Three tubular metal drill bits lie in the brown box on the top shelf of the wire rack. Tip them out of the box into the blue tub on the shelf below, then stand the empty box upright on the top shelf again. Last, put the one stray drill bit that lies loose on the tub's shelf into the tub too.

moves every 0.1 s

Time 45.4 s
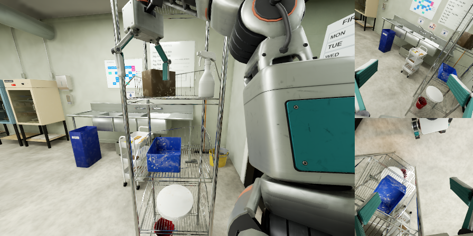C514 R473491348500600500431500428144e536472314 L381506212478519596595481525144e375570118

R500500500500500500491
R497502500499496503500
R491504500498490507474e513511527
R487506500496483513500e520520543
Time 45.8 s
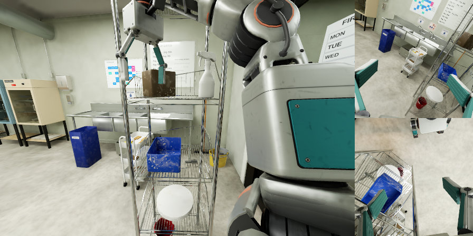C514 R471492348495600498436496423118e538473318 L381506212478519596595481525144e375570118

R485505499494477519477
R486502494492473522500
R489497488491470524474
R494492483490469524500
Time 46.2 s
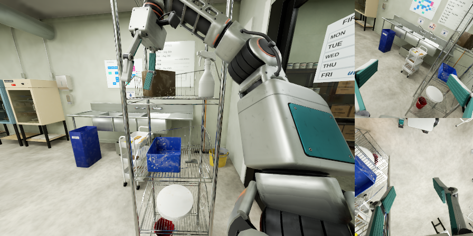C514 R467493345472595484469476408079e546482334 L381506212478519596595481525144e375570118

R499489481490468523473
R503486479489467522500
R506484477489467522484
R508482476489467522500
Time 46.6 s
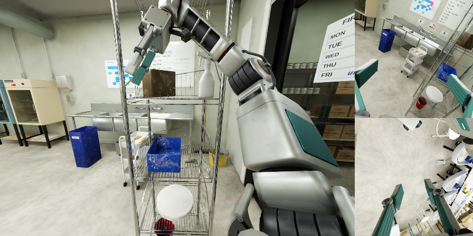C514 R468488337459581459516462409050e552492344 L381506212478519596595481525144e375570118

R510481476489467521500
R512481476489467521500
R513480475488467520500
R515480476488467521500
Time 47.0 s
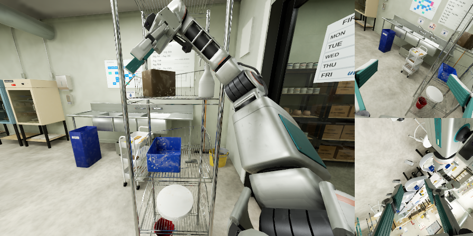C514 R472481329462564433559461430050e552499351 L381506212478519596595481525144e375570118

R516480476489467521500
R517481477489467521500
R518482477489467520500e483511508
R519483477488467520500e481511508
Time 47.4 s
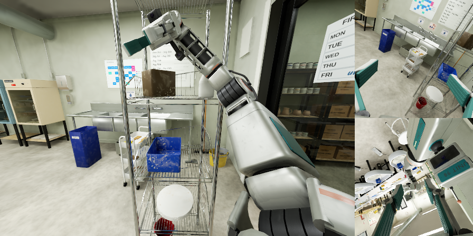C514 R478474320479546414590474465050e547504355 L381506212478519596595481525144e375570118

R520484478487467521500e480512508
R521485481487467521500
R522487483486467521500
R522489485485468521500
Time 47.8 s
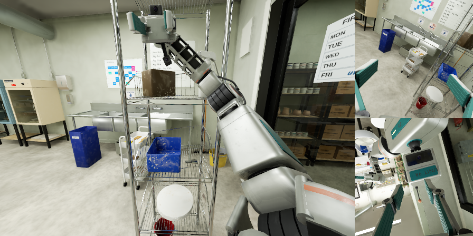C514 R485469313507530405600498506050e539508357 L381506212478519596595481525144e375569118

R523490487484468520500
R524491489483469520500
R524492491482469520500
R522493494481470519500
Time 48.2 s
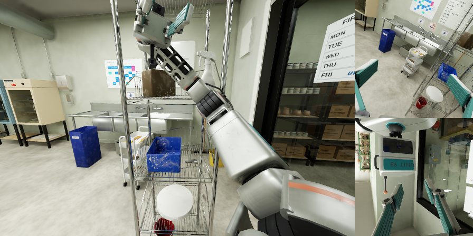C514 R494466309537516409587528540050e530514360 L381506212478519596595481525144e375569118

R521494497480469518500
R519494501479470517500e457523498
R518494504479470516500e448525493
R516494509478470515500e444526488
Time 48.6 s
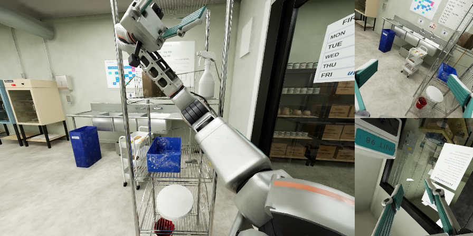C514 R501463309566507425560556557050e515522359 L381506212478519596595481525144e375569118

R514495513477469514500e441527482
R511495518476469513500e441525476
R509495522476469511500e443522471
R506495526476469510500e446519466
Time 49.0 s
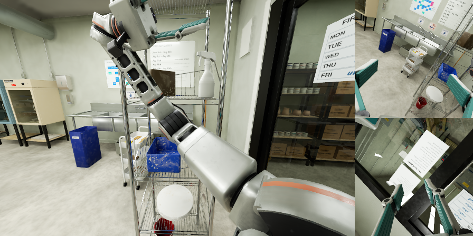C514 R505462316589502454527580554050e494531352 L381506212478519596595481525144e375570118

R504495530475468508500e451514463
R501494533475468506500e458509463
R499493536475468504500e462504462
R496493539475468503500
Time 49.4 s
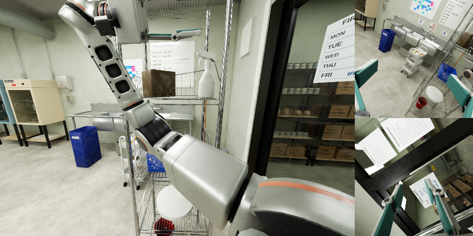C514 R506459328600501490502595532050e478534339 L381506212478519596595481525144e375570118

R492493542475468501500
R489492544475467499500
R488491546476467497500
R485489547476467495500
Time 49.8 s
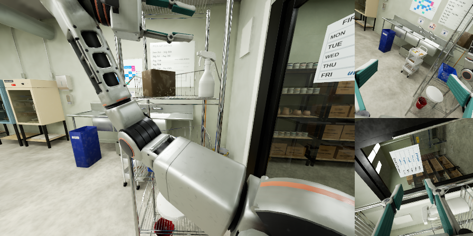C514 R502457344596504529496600500050e471533329 L381506212478519596595481525144e375570118

R482488549477467493500
R480487550478467491500
R479486551479467489500
R478485551480466487500
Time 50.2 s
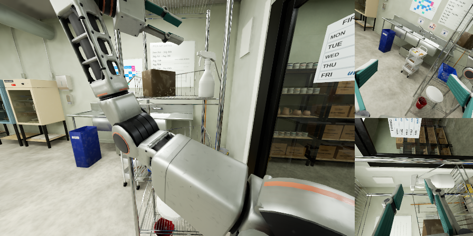C514 R495452362578508562512596473050e470528324 L381506212478519596595481525144e375570118

R477484551481466486500
R476483550482467484500e511481504
R476483549484467482500
R475483548485467481500
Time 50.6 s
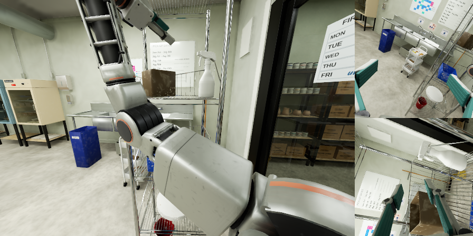C514 R486447380549514586542583463050e473521324 L381506212478519596595481525144e375570118

R475483547487466480500
R476483544488466479500
R477484543490466478500
R478485541491467478500
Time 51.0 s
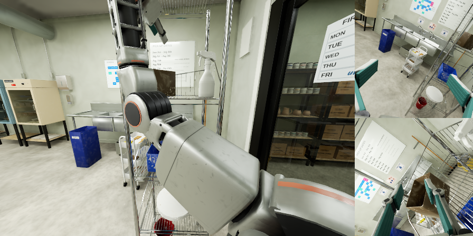C514 R477442396516521597574562475050e478513325 L381506212478519596595481525144e375570118

R480487539492467478500
R482490536493467477500
R484493533494466477500
R486498531495466477500
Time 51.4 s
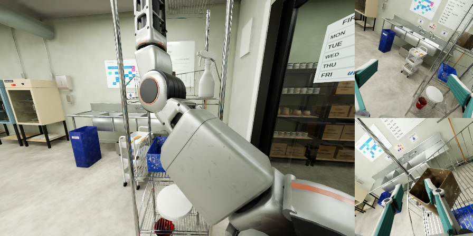C514 R470439408484531594593537504050e487502326 L381506212478519596595481525144e375570118

R487504529495466477500
R488513528496466477500
R489523528497466477500
R488534528498469480500
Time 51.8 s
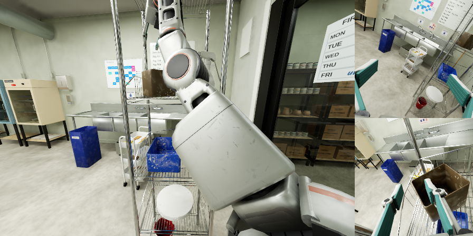C514 R465445418458545579591512541050e502491328 L381506212478519596595481525144e375570118

R486542529499474484500
R485543527499481489500
R486538524499488492500
R491526516
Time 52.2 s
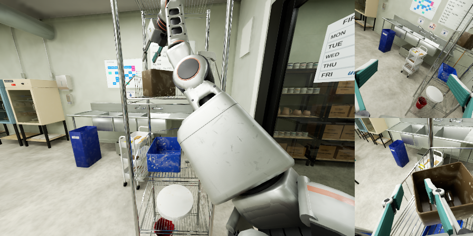C514 R460459427449553568580501560050e508492335 L381506212478519596595481525144e375569117

R497513508500498498500
hold
hold
hold
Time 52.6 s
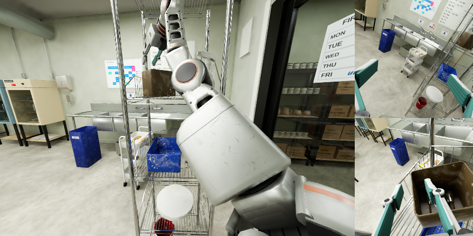C514 R459461428449553567579500561050e507494336 L381506212478519596595481525144e375569118

R499502500
R495512500
R491525501500500500494e468536512
R486536507
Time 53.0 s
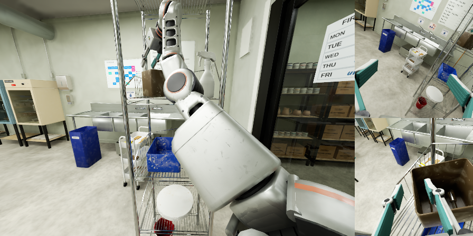C514 R457466428449553568579500561045e502500338 L381506212478519596595481525144e375569118

R485541514
R487536515
R491527513
R494516507
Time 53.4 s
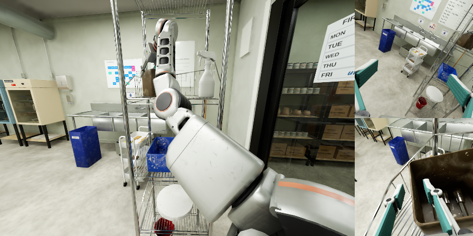C514 R453478433448553567579500561044e494513342 L381506212478519596595481525144e375569118

hold
hold
R500500500500500500460
R500500500500500500460
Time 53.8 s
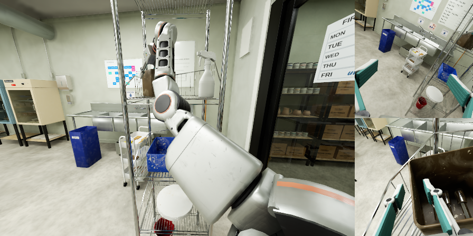C514 R452479434449553567579500561038e493514342 L381506212478519596595481525144e375569118

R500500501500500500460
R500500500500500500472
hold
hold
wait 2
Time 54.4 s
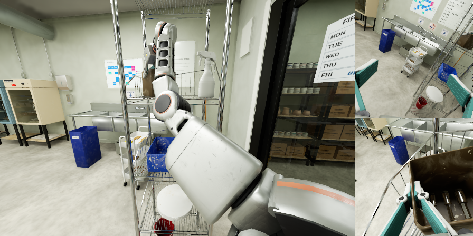C514 R452479434448553567579500561003e493514342 L381506212478519596595481525144e375569118

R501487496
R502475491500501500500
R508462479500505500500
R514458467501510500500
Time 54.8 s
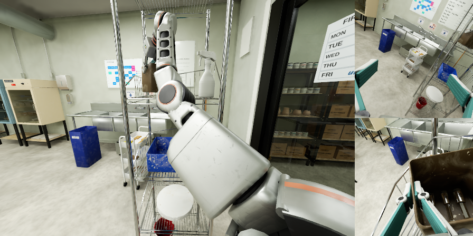C514 R454471429450553569581501558007e496507340 L381506212478519596595481525144e375569117

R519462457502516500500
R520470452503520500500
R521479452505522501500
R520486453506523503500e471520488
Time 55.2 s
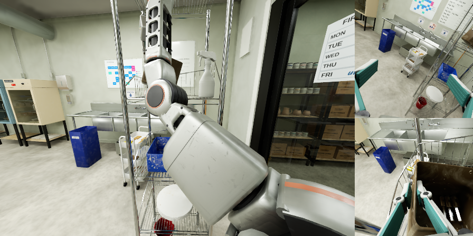C514 R461460413468549581593501537013e489506333 L381506212478519596595481525144e375569118

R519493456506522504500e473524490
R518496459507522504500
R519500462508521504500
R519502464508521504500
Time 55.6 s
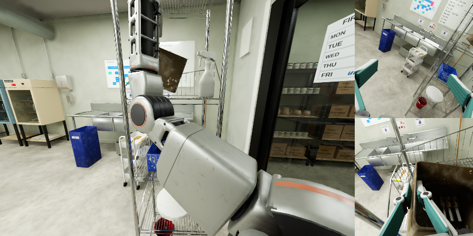C514 R467459398487540591599504512012e480515330 L381506212478519596595481525144e375569118

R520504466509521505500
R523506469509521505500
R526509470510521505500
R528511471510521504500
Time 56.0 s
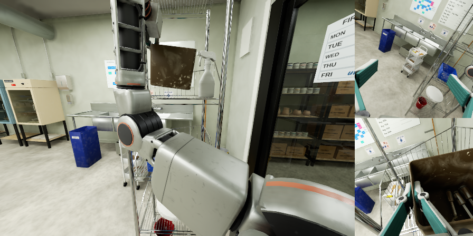C514 R475461387508529595598512488003e472525326 L381506212478519596595481525144e375569118

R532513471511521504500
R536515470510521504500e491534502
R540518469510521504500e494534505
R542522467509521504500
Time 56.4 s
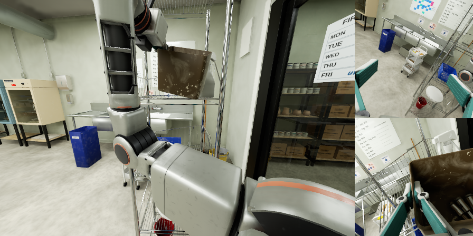C514 R488467376531517594592521466003e468537327 L381506212478519596595481525144e375569118

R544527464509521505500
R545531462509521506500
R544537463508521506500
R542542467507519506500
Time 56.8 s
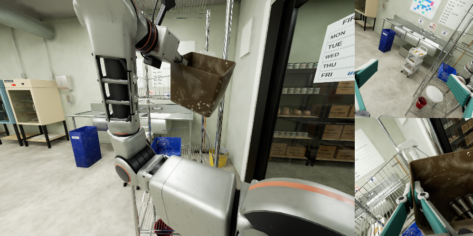C514 R503478363551510585579533449003e467551327 L381506212478519596595481525144e375569118

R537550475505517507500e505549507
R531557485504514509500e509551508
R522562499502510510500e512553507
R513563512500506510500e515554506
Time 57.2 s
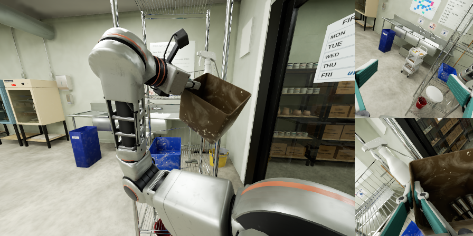C514 R513498359562512578567545440003e469569330 L381506212478519596595481525144e375569118

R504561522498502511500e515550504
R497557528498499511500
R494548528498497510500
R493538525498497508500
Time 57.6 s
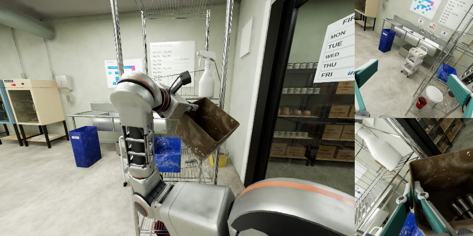C514 R513517368559521578561552440003e475585331 L381506212478519596595481525144e375569118

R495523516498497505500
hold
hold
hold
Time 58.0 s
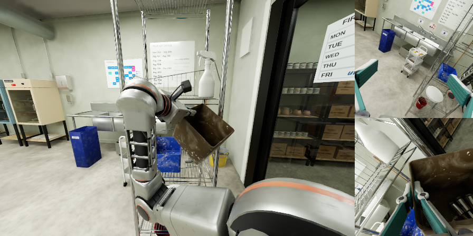C514 R512522371557524579560554441003e477589331 L381506212478519596595481525144e375569118

hold
R495510508499498502500e498506493
R489520516498495505500e498512488
R481530527497491509500e501516490
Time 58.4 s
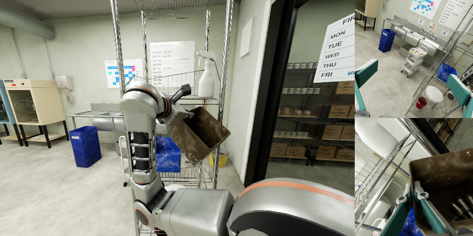C514 R510526375553527581560556442003e477591329 L381506212478519596595481525144e375569118

R477531534496488511500e503513493
R474525536496486513500e500505496
R472515534497485514500e497496498
R470503527499484515500e493489498
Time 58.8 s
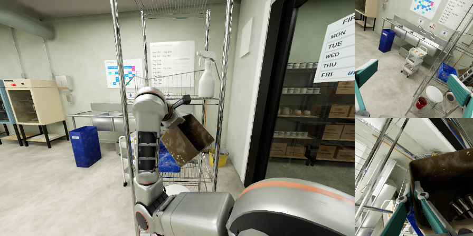C514 R501534387533537587559564450003e477594328 L381506212478519596595481525144e375569118

R470495520501484515500e494486501
R469490512503485516500e494489500
R469489506506486516500e498496500
R469492504508487516500e505506503
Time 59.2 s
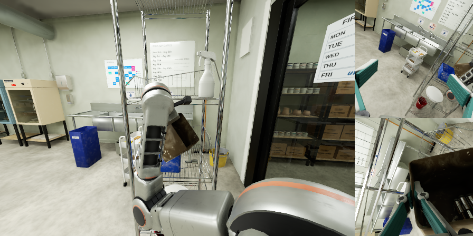C514 R490532392509537592553577464003e475591328 L381506212478519596595481525144e375570118

R470496506510489516500e517517510
R474501513511492517500e533526522
R478505521511494518500e549531533
R485509529510497518500e565531542
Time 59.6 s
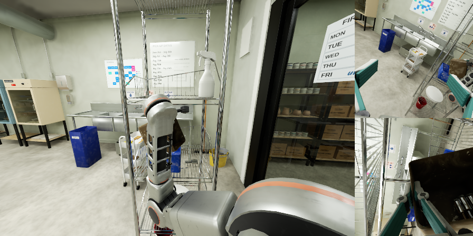C514 R481532397494524597537591479003e486599334 L381506212478519596595481525144e375570118

R491512536509499519500e574527542
R497514542508501520500e571524533
R500515545507501521500
R504514547507502521500
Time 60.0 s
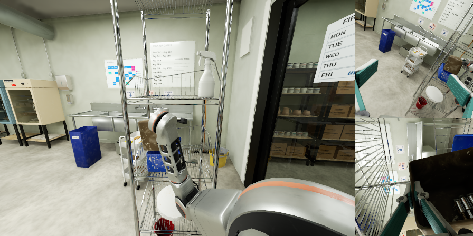C514 R479537412490513599513598488003e509608346 L381506212478519596595481525144e375570118

R506512547506502521500
R508508544506502521500
R510504540505502522500
R511500534505501522500e510510494
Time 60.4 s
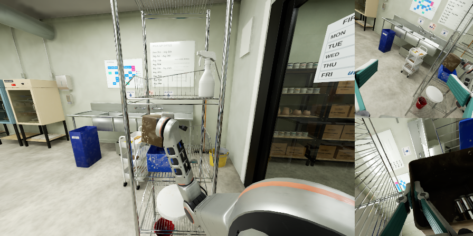C514 R482540427490505599487599494003e518614344 L381506212478519596595481525144e375569118

R513498530505501522500e507509494
R514499526506500522500e507511492
R516501523506500522500e505513490
R516505518507500521500e508517486
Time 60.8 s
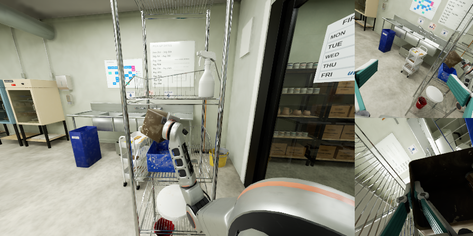C514 R487541436490495599462592501003e520617342 L381506212478519596595481525144e375570118

R517508514508500520500e515518486
R515510510508499517500e515519485
R513510507507499514500e511517486
R508506503504499509500e504511490
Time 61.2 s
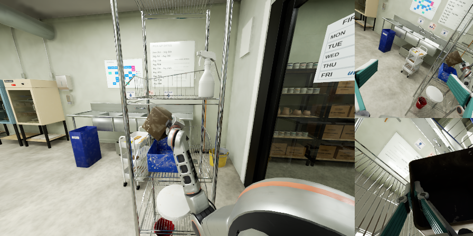C514 R492544440491484598444582508003e524624337 L381506212478519596595481525144e375570118

R504503501e501505494
Re499501498
hold
R499500500500500501500
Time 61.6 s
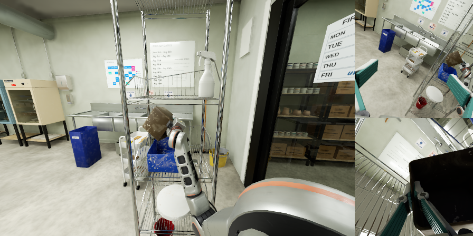C514 R492545440491483598443581509003e525625336 L381506212478519596595481525144e375570118

hold
hold
hold
hold
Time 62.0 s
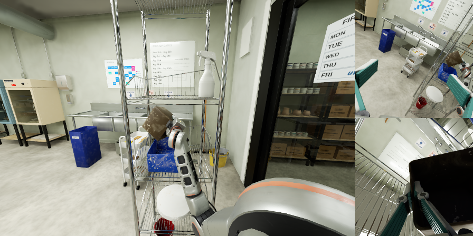C514 R492545440491483598442581509003e525625336 L381506212478519596595481525144e375570118

hold
R500499499501500501500
hold
R500498497500500500500
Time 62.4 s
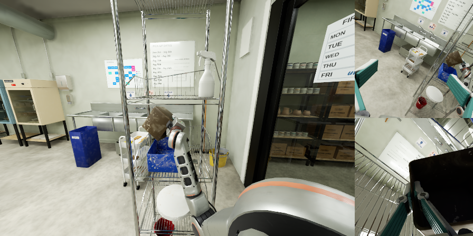C514 R492545440491483598442581509003e525625335 L381506212478519596595481525144e375570118

R499495491499500495500
R497491482499500490500
R495488472498500484500
R494487466498500481500e511491514
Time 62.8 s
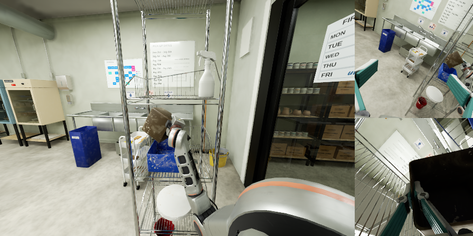C514 R491542433489487598455589507003e526624337 L381506212478519596595481525144e375570118

R493486463498500479500
R493487462498500479500
R492488461497500478500
R492489461497500478500
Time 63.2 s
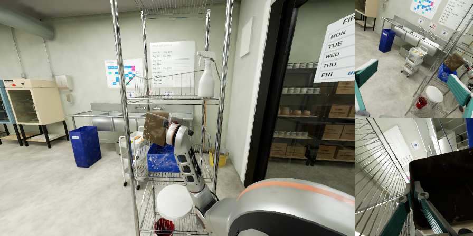C514 R488537419486494599481598503003e529619343 L381506212478519596595481525144e375569118

R491490461498501478500e496481516
R491492461499501478500
R491493461500502478500
R491494461500502478500
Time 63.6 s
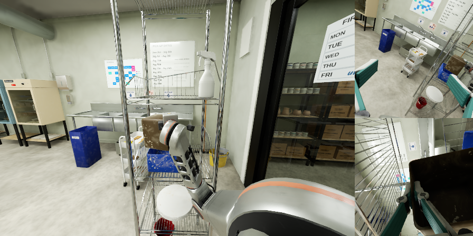C514 R485535405487500599510600502003e527613348 L381506212478519596595481525144e375570118

R490495461501503478500
R490496461502503478500
R490498460502504478500
R490498459503505478500
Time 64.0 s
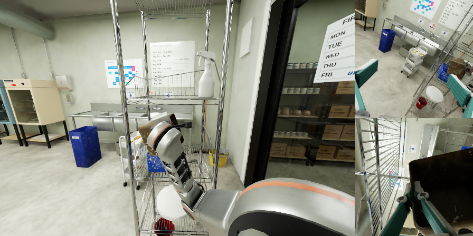C514 R481534392491501600537593502003e516611346 L381506212478519596595481525144e375570118

R491497458503506479500
R492495458504507479500
R494492458505507479500
R496488459506507479500
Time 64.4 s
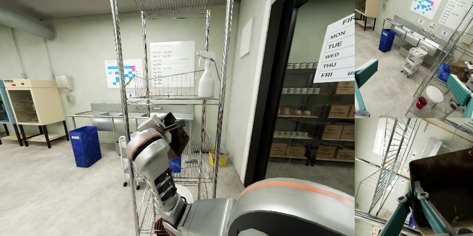C514 R478532377499498600560580502003e498613333 L381506212478519596595481525144e375570118

R498484460507507479500
R498481462508508479500
R498478463509508480500
R498476466510508480500
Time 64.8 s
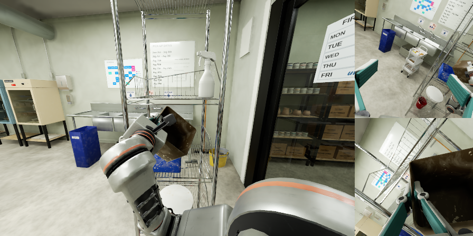C514 R478526363507488599579562502003e488613322 L381506212478519596595481525144e375570118

R497474468511507481500
R496472471512507481500e494494499
R494469473512507481500e494491504
R492465476512506481500
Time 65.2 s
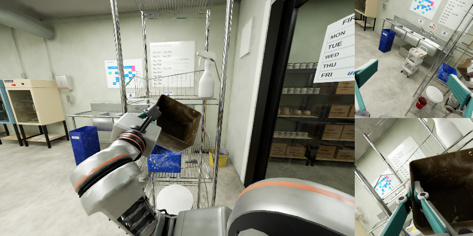C514 R476516353511473596591541501003e484611319 L381506212478519596595481525144e375570118

R489457482511506480500
R486450491509504480500
R483445503505502480500
R481444516500499481500
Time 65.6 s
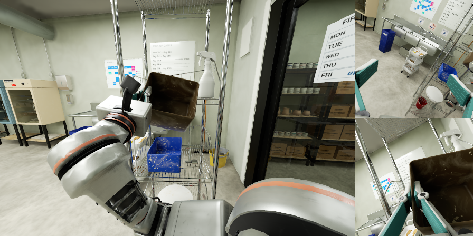C514 R471498351508463593598518499003e478601322 L381506212478519596595481525144e375570118

R480445527495497483500e475444510
R480449536491494485500e476440508
R480453542488492487500e481435509
R481457547486490488500e491431517
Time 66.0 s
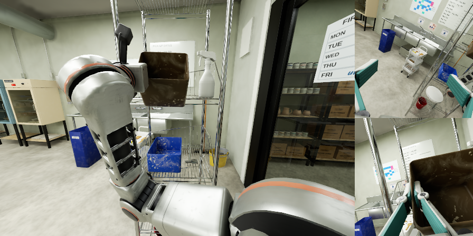C514 R464480364496475597600500504003e469580325 L381506212478519596595481525144e375570118

R483461550484489489500e497430518
R485465552483488490500e501432515
R486471553482487491500e503436510
R488476554482487492500e509440512
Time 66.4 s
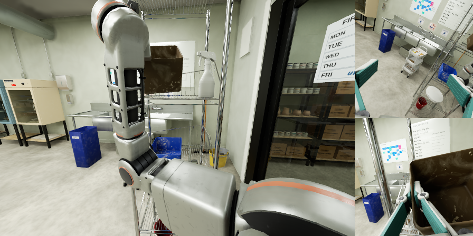C514 R458468383481498598598491519003e468555330 L381506212478519596595481525144e375570118

R489481554482487493500
R491485554482487494500
R493489553482486495500
R495493552483486495500e525448511
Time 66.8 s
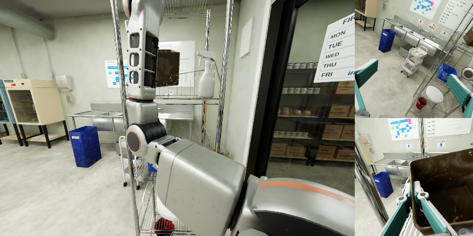C514 R455462402467522592593491536003e474534334 L381506212478519596595481525144e375569118

R496499551483486495500e528449510
R497505550483486495500e533451512
R498512547482486496500e539456514
R500520543483487497500
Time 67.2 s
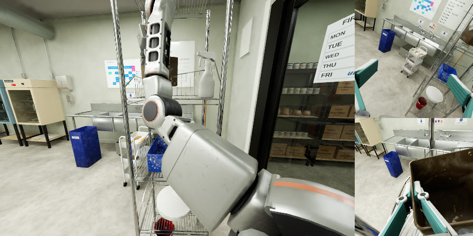C514 R454465419454544577585496553003e486516337 L381506212478519596595481525144e375570118

R501531534487489498500
R501537525491492498500
R500535514495496499500
R500527506497499498537
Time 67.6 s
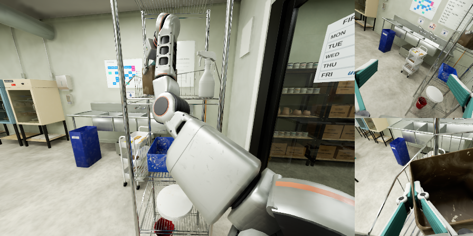C514 R455476427448552568579501561003e492515342 L381506212478519596595481525144e375570117

R501515501
R501506499
hold
hold
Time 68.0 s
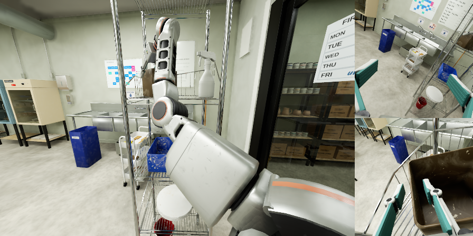C514 R455479427449553567580500561043e491518343 L381506212478519596595481525144e375569118

hold
hold
hold
hold
R503490495
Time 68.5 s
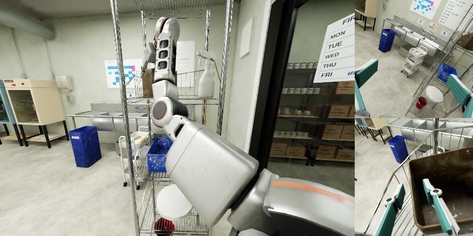C514 R455479427449553567580500561043e491518343 L381506212478519596595481525144e375570118

R508478489
R515464481
R520458475501502502500
R522464469504507505500
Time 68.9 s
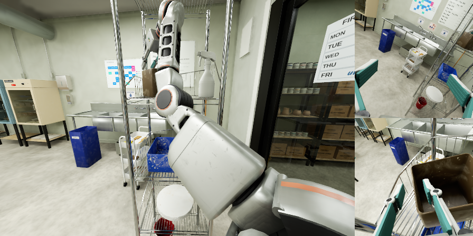C514 R460467421449552569580500559043e494510341 L381506212478519596595481525144e375570118

R521476465506513507500
R518493464508517509500e473535500
R515506465508518510500e465544494
R515517467508518511500e457547483
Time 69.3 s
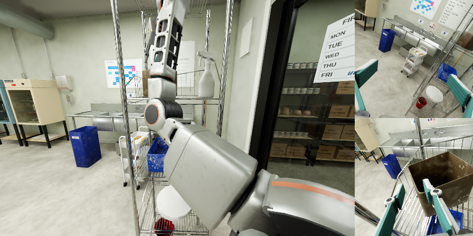C514 R467464408459539582590505543043e486519339 L381506212478519596595481525144e375569118

R516524467508518511500e453548472 Le500501500
R518530466507519511500e459551473
R520535466507519511500e467557478
R522539467506519512500e480559490
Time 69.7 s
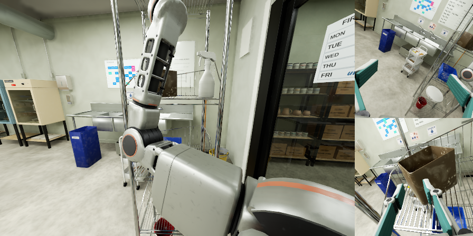C514 R473474396473524593596515524043e472537331 L381506212478519596595481525144e375569118

R523542468506519512500
R524545468505519512500
R524547469505519512500
R525550471504519513500
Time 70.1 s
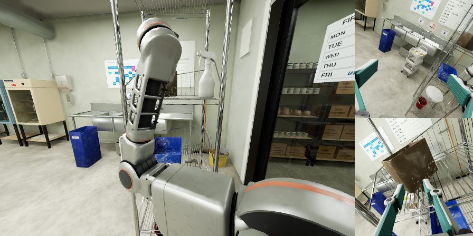C514 R481489384492514599596529504043e468559329 L381506212478519596595481525144e375569118

R526554475504519514500
R528557479502519514500e511563495
R529559483500519514500e514561493
R529561488497518514500e513555487
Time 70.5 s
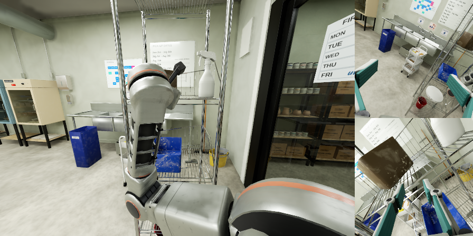C514 R490509376512510599588545484043e471582327 L381506212478519596595481525144e375569118

R530562493495518515500e514551485
R529561500493517515500e515544487
R529559507492517515500
R528557513490516515500
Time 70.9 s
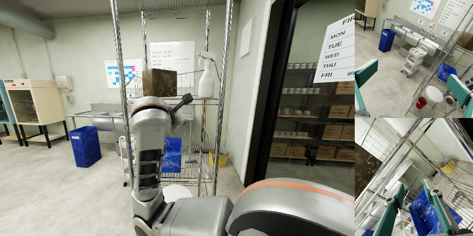C514 R501531377529521593573558464043e477599323 L381506212478519596595481525144e375570118

R528556518489516514500
R527554523488515514500
R526553527488515514500
R525552530488514515500
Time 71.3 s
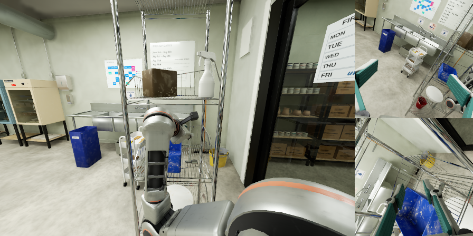C514 R510550385540539583553563444043e483607323 L381506212478519596595481525144e375570118

R525552531488514514500e509509503
R524552533487513514500e505505502
R522552534487512514500e503502503
R521552535487512514500e504499506
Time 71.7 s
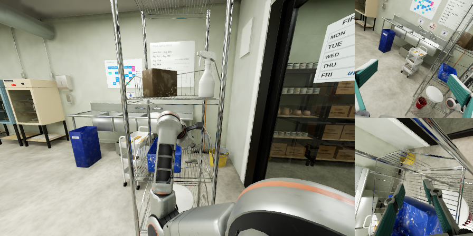C514 R519568397544558568532561427043e487610325 L381506212478519596595481525144e375570118

R520552535487511514500e505497510
R517550535488509513500e505495512
R514547532489508512500
R511539527490506509500
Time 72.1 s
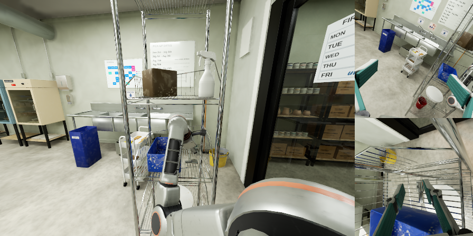C514 R526586408541574553513553416043e489608329 L381506212478519596595481525144e375570118

R508530521492504507500
R504518513
hold
R500502501500499501500
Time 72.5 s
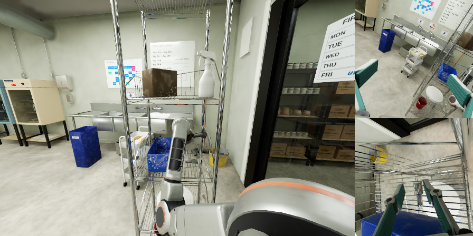C514 R527592413539579548508548413043e492608332 L381506212478519596595481525144e375570118

hold
hold
R501507506498501501500
R503516513496501502500e506500506
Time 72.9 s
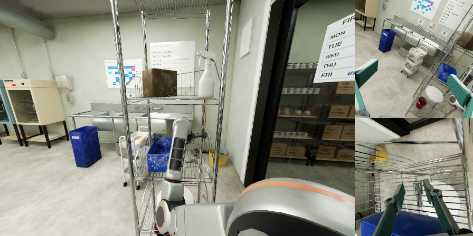C514 R528594414538580547508547412043e492608333 L381506212478519596595481525144e375570118

R505527520494501503500e511500510
R505534522492500504500e515501513
R502537520490499505500
R499536516489497504500
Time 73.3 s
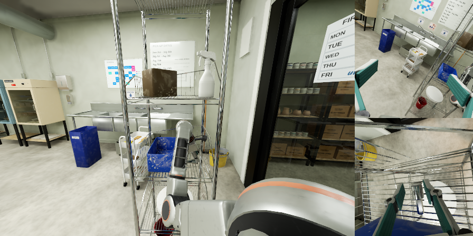C514 R529605421534586537505538408043e497608337 L381506212478519596595481525144e375570118

R496530512491496503500
R496522508493496502500
R496513504496497501500
hold
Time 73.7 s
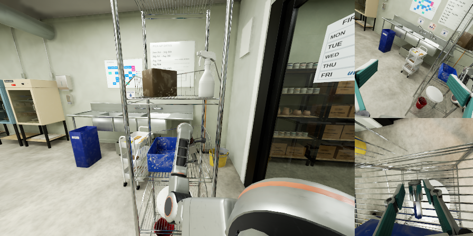C514 R528612424531590531509530405043e499608339 L381506212478519596595481525144e375570118

hold
R499503500500500501460
R499503500500500501460
R499503500501500501460
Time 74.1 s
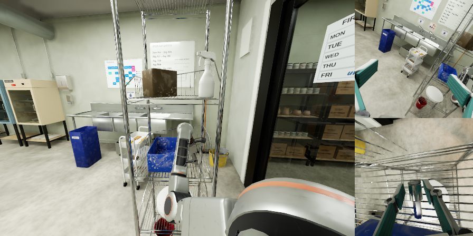C514 R528612424530590531509530405038e498607339 L381506212478519596595481525144e375570118

hold
R501501501501500499471
hold
hold
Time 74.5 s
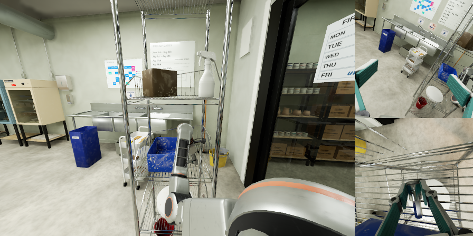C514 R528613424530590532509531405029e499608339 L381506212478519596595481525144e375569118

R500501500500500500500
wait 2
R499490498e498494503
R497478497e494489505
R498463499505500498500e490485505
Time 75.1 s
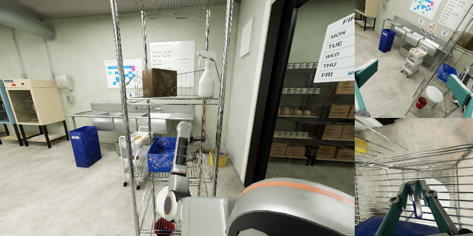C514 R527608423530590532509531405029e498607339 L381506212478519596595481525144e375569118

R500456501510500497500e488487501
R501455500515499495500e490496494
R500458497518499495500e491505488
R496459495520499495500e496512486
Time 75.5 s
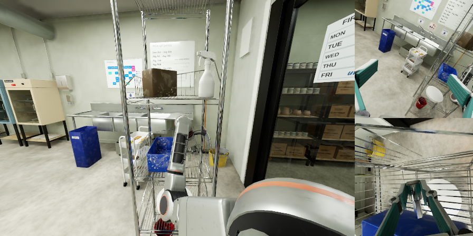C514 R527593423535580548512547413029e494604339 L381506212478519596595481525144e375569118

R489459495521499495500
R476459498519498496500
R463463502517497497500
R452473508513497499500
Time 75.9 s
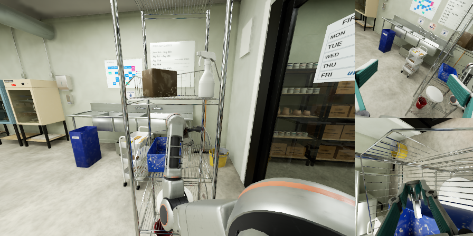C514 R518579423537566566517565426029e495608336 L381506212478519596595481525144e375570118

R445485512509497500500
R444499518505498501500
R446509521502498502500
R453522524498498503500
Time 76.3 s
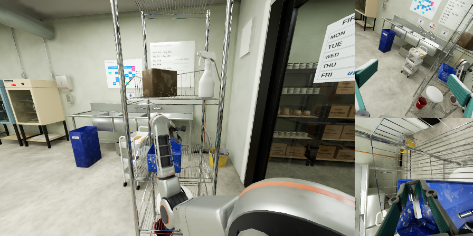C514 R498579429535562570518569430029e495606337 L381506212478519596595481525144e375570118

R462530525496499503500
R474533523495499503500
R483530518495499503500
R492520511
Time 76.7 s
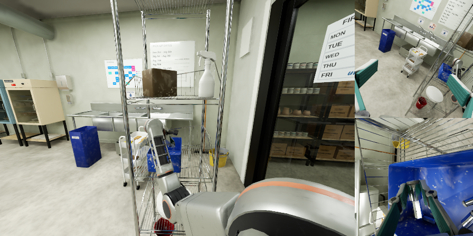C514 R489589437533567566516565426029e497604340 L381506212478519596595481525144e375570118

R497509505
hold
hold
R501509503498501500500
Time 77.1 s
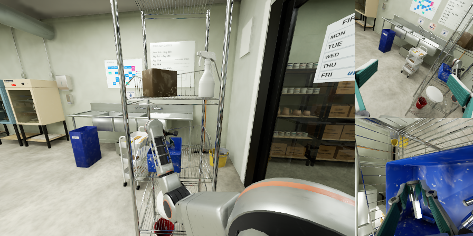C514 R489591438532568566516565426029e498604341 L381506212478519596595481525144e375570118

R502518507497501501500e508502505
R503529511495501502500
R504535513494501503500
R504537513493501503500
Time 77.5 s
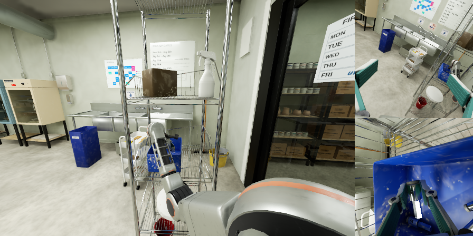C514 R490601441532573561513560421029e500605343 L381506212478519596595481525144e375570118

R504535511494501502500
R503529509495501502500
R502523507496501501500
R501513504498500501500
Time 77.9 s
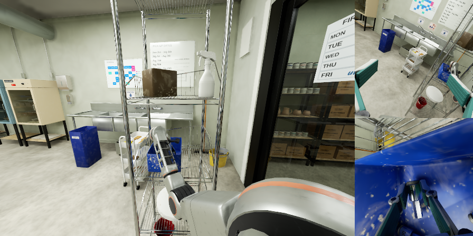C514 R491611445531577556511556418029e502605344 L381506212478519596595481525144e375570118

hold
hold
hold
R500500501
hold
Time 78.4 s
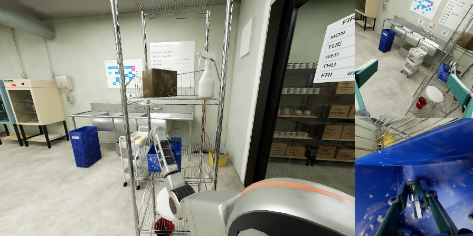C514 R491611445531577556511556418029e503605344 L381506212478519596595481525144e375570118

hold
hold
hold
R500501500501500500517
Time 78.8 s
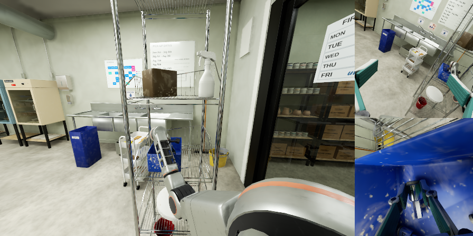C514 R491611445531577556511556418029e503605344 L381506212478519596595481525144e375570118

hold
R500501500500500500500
hold
hold
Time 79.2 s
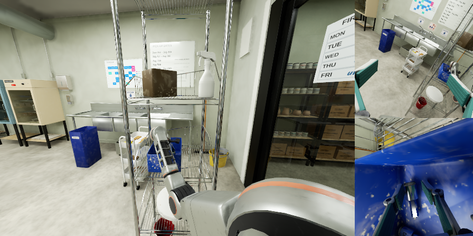C514 R491611445531577556511556418044e503605344 L381506212478519596595481525144e375570118

hold
R499500498
R497493493
R494483487
R493469481502500501500
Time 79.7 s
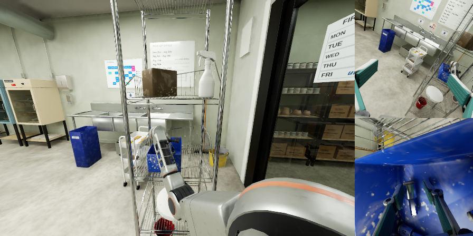C514 R490609443531577556511556418046e501605343 L381506212478519596595481525144e375570118

R494460477504499501500
R497454474506499501500
R499452471508498501500
R501452467510498502500
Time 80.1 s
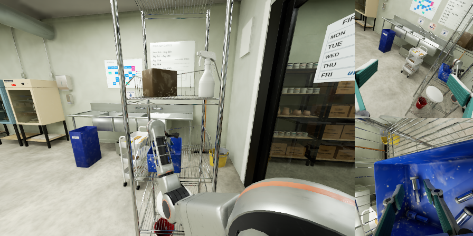C514 R489593434528573562512562422046e496605339 L381506212478519596595481525144e375569118

R502455462512498502517e485508479
R504459458513498502500e487511476
R505463456513498501524e488514474
R506469455513498501500
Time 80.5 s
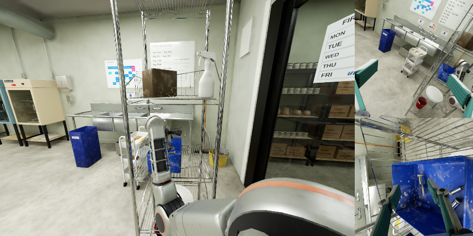C514 R489578420524563574512573433070e491609331 L381506212478519596595481525144e375570118

R505475456512499501500
R505482461511499501500
R504488470508500501500
R503494482505500500500
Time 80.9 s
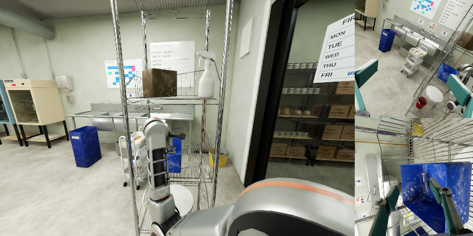C514 R491571406521553582512582444070e489614323 L381506212478519596595481525144e375569118

hold
hold
hold
hold
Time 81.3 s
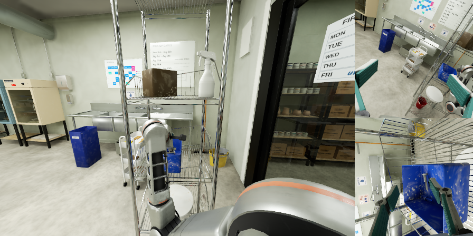C514 R491570404521551583513583446070e489615321 L381506212478519596595481525144e375570118

hold
hold
hold
hold
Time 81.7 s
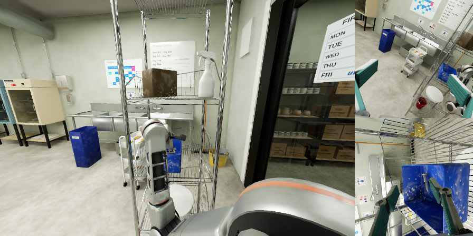C514 R491570404522551583513583446070e489615321 L381506212478519596595481525144e375570118

hold
hold
hold
hold
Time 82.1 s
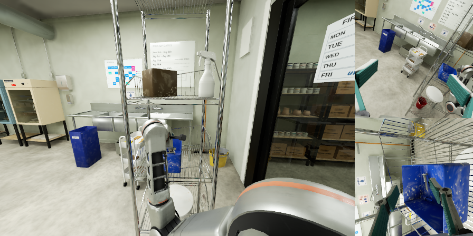C514 R491570404522551583513583446070e489615321 L381506212478519596595481525144e375570118

done
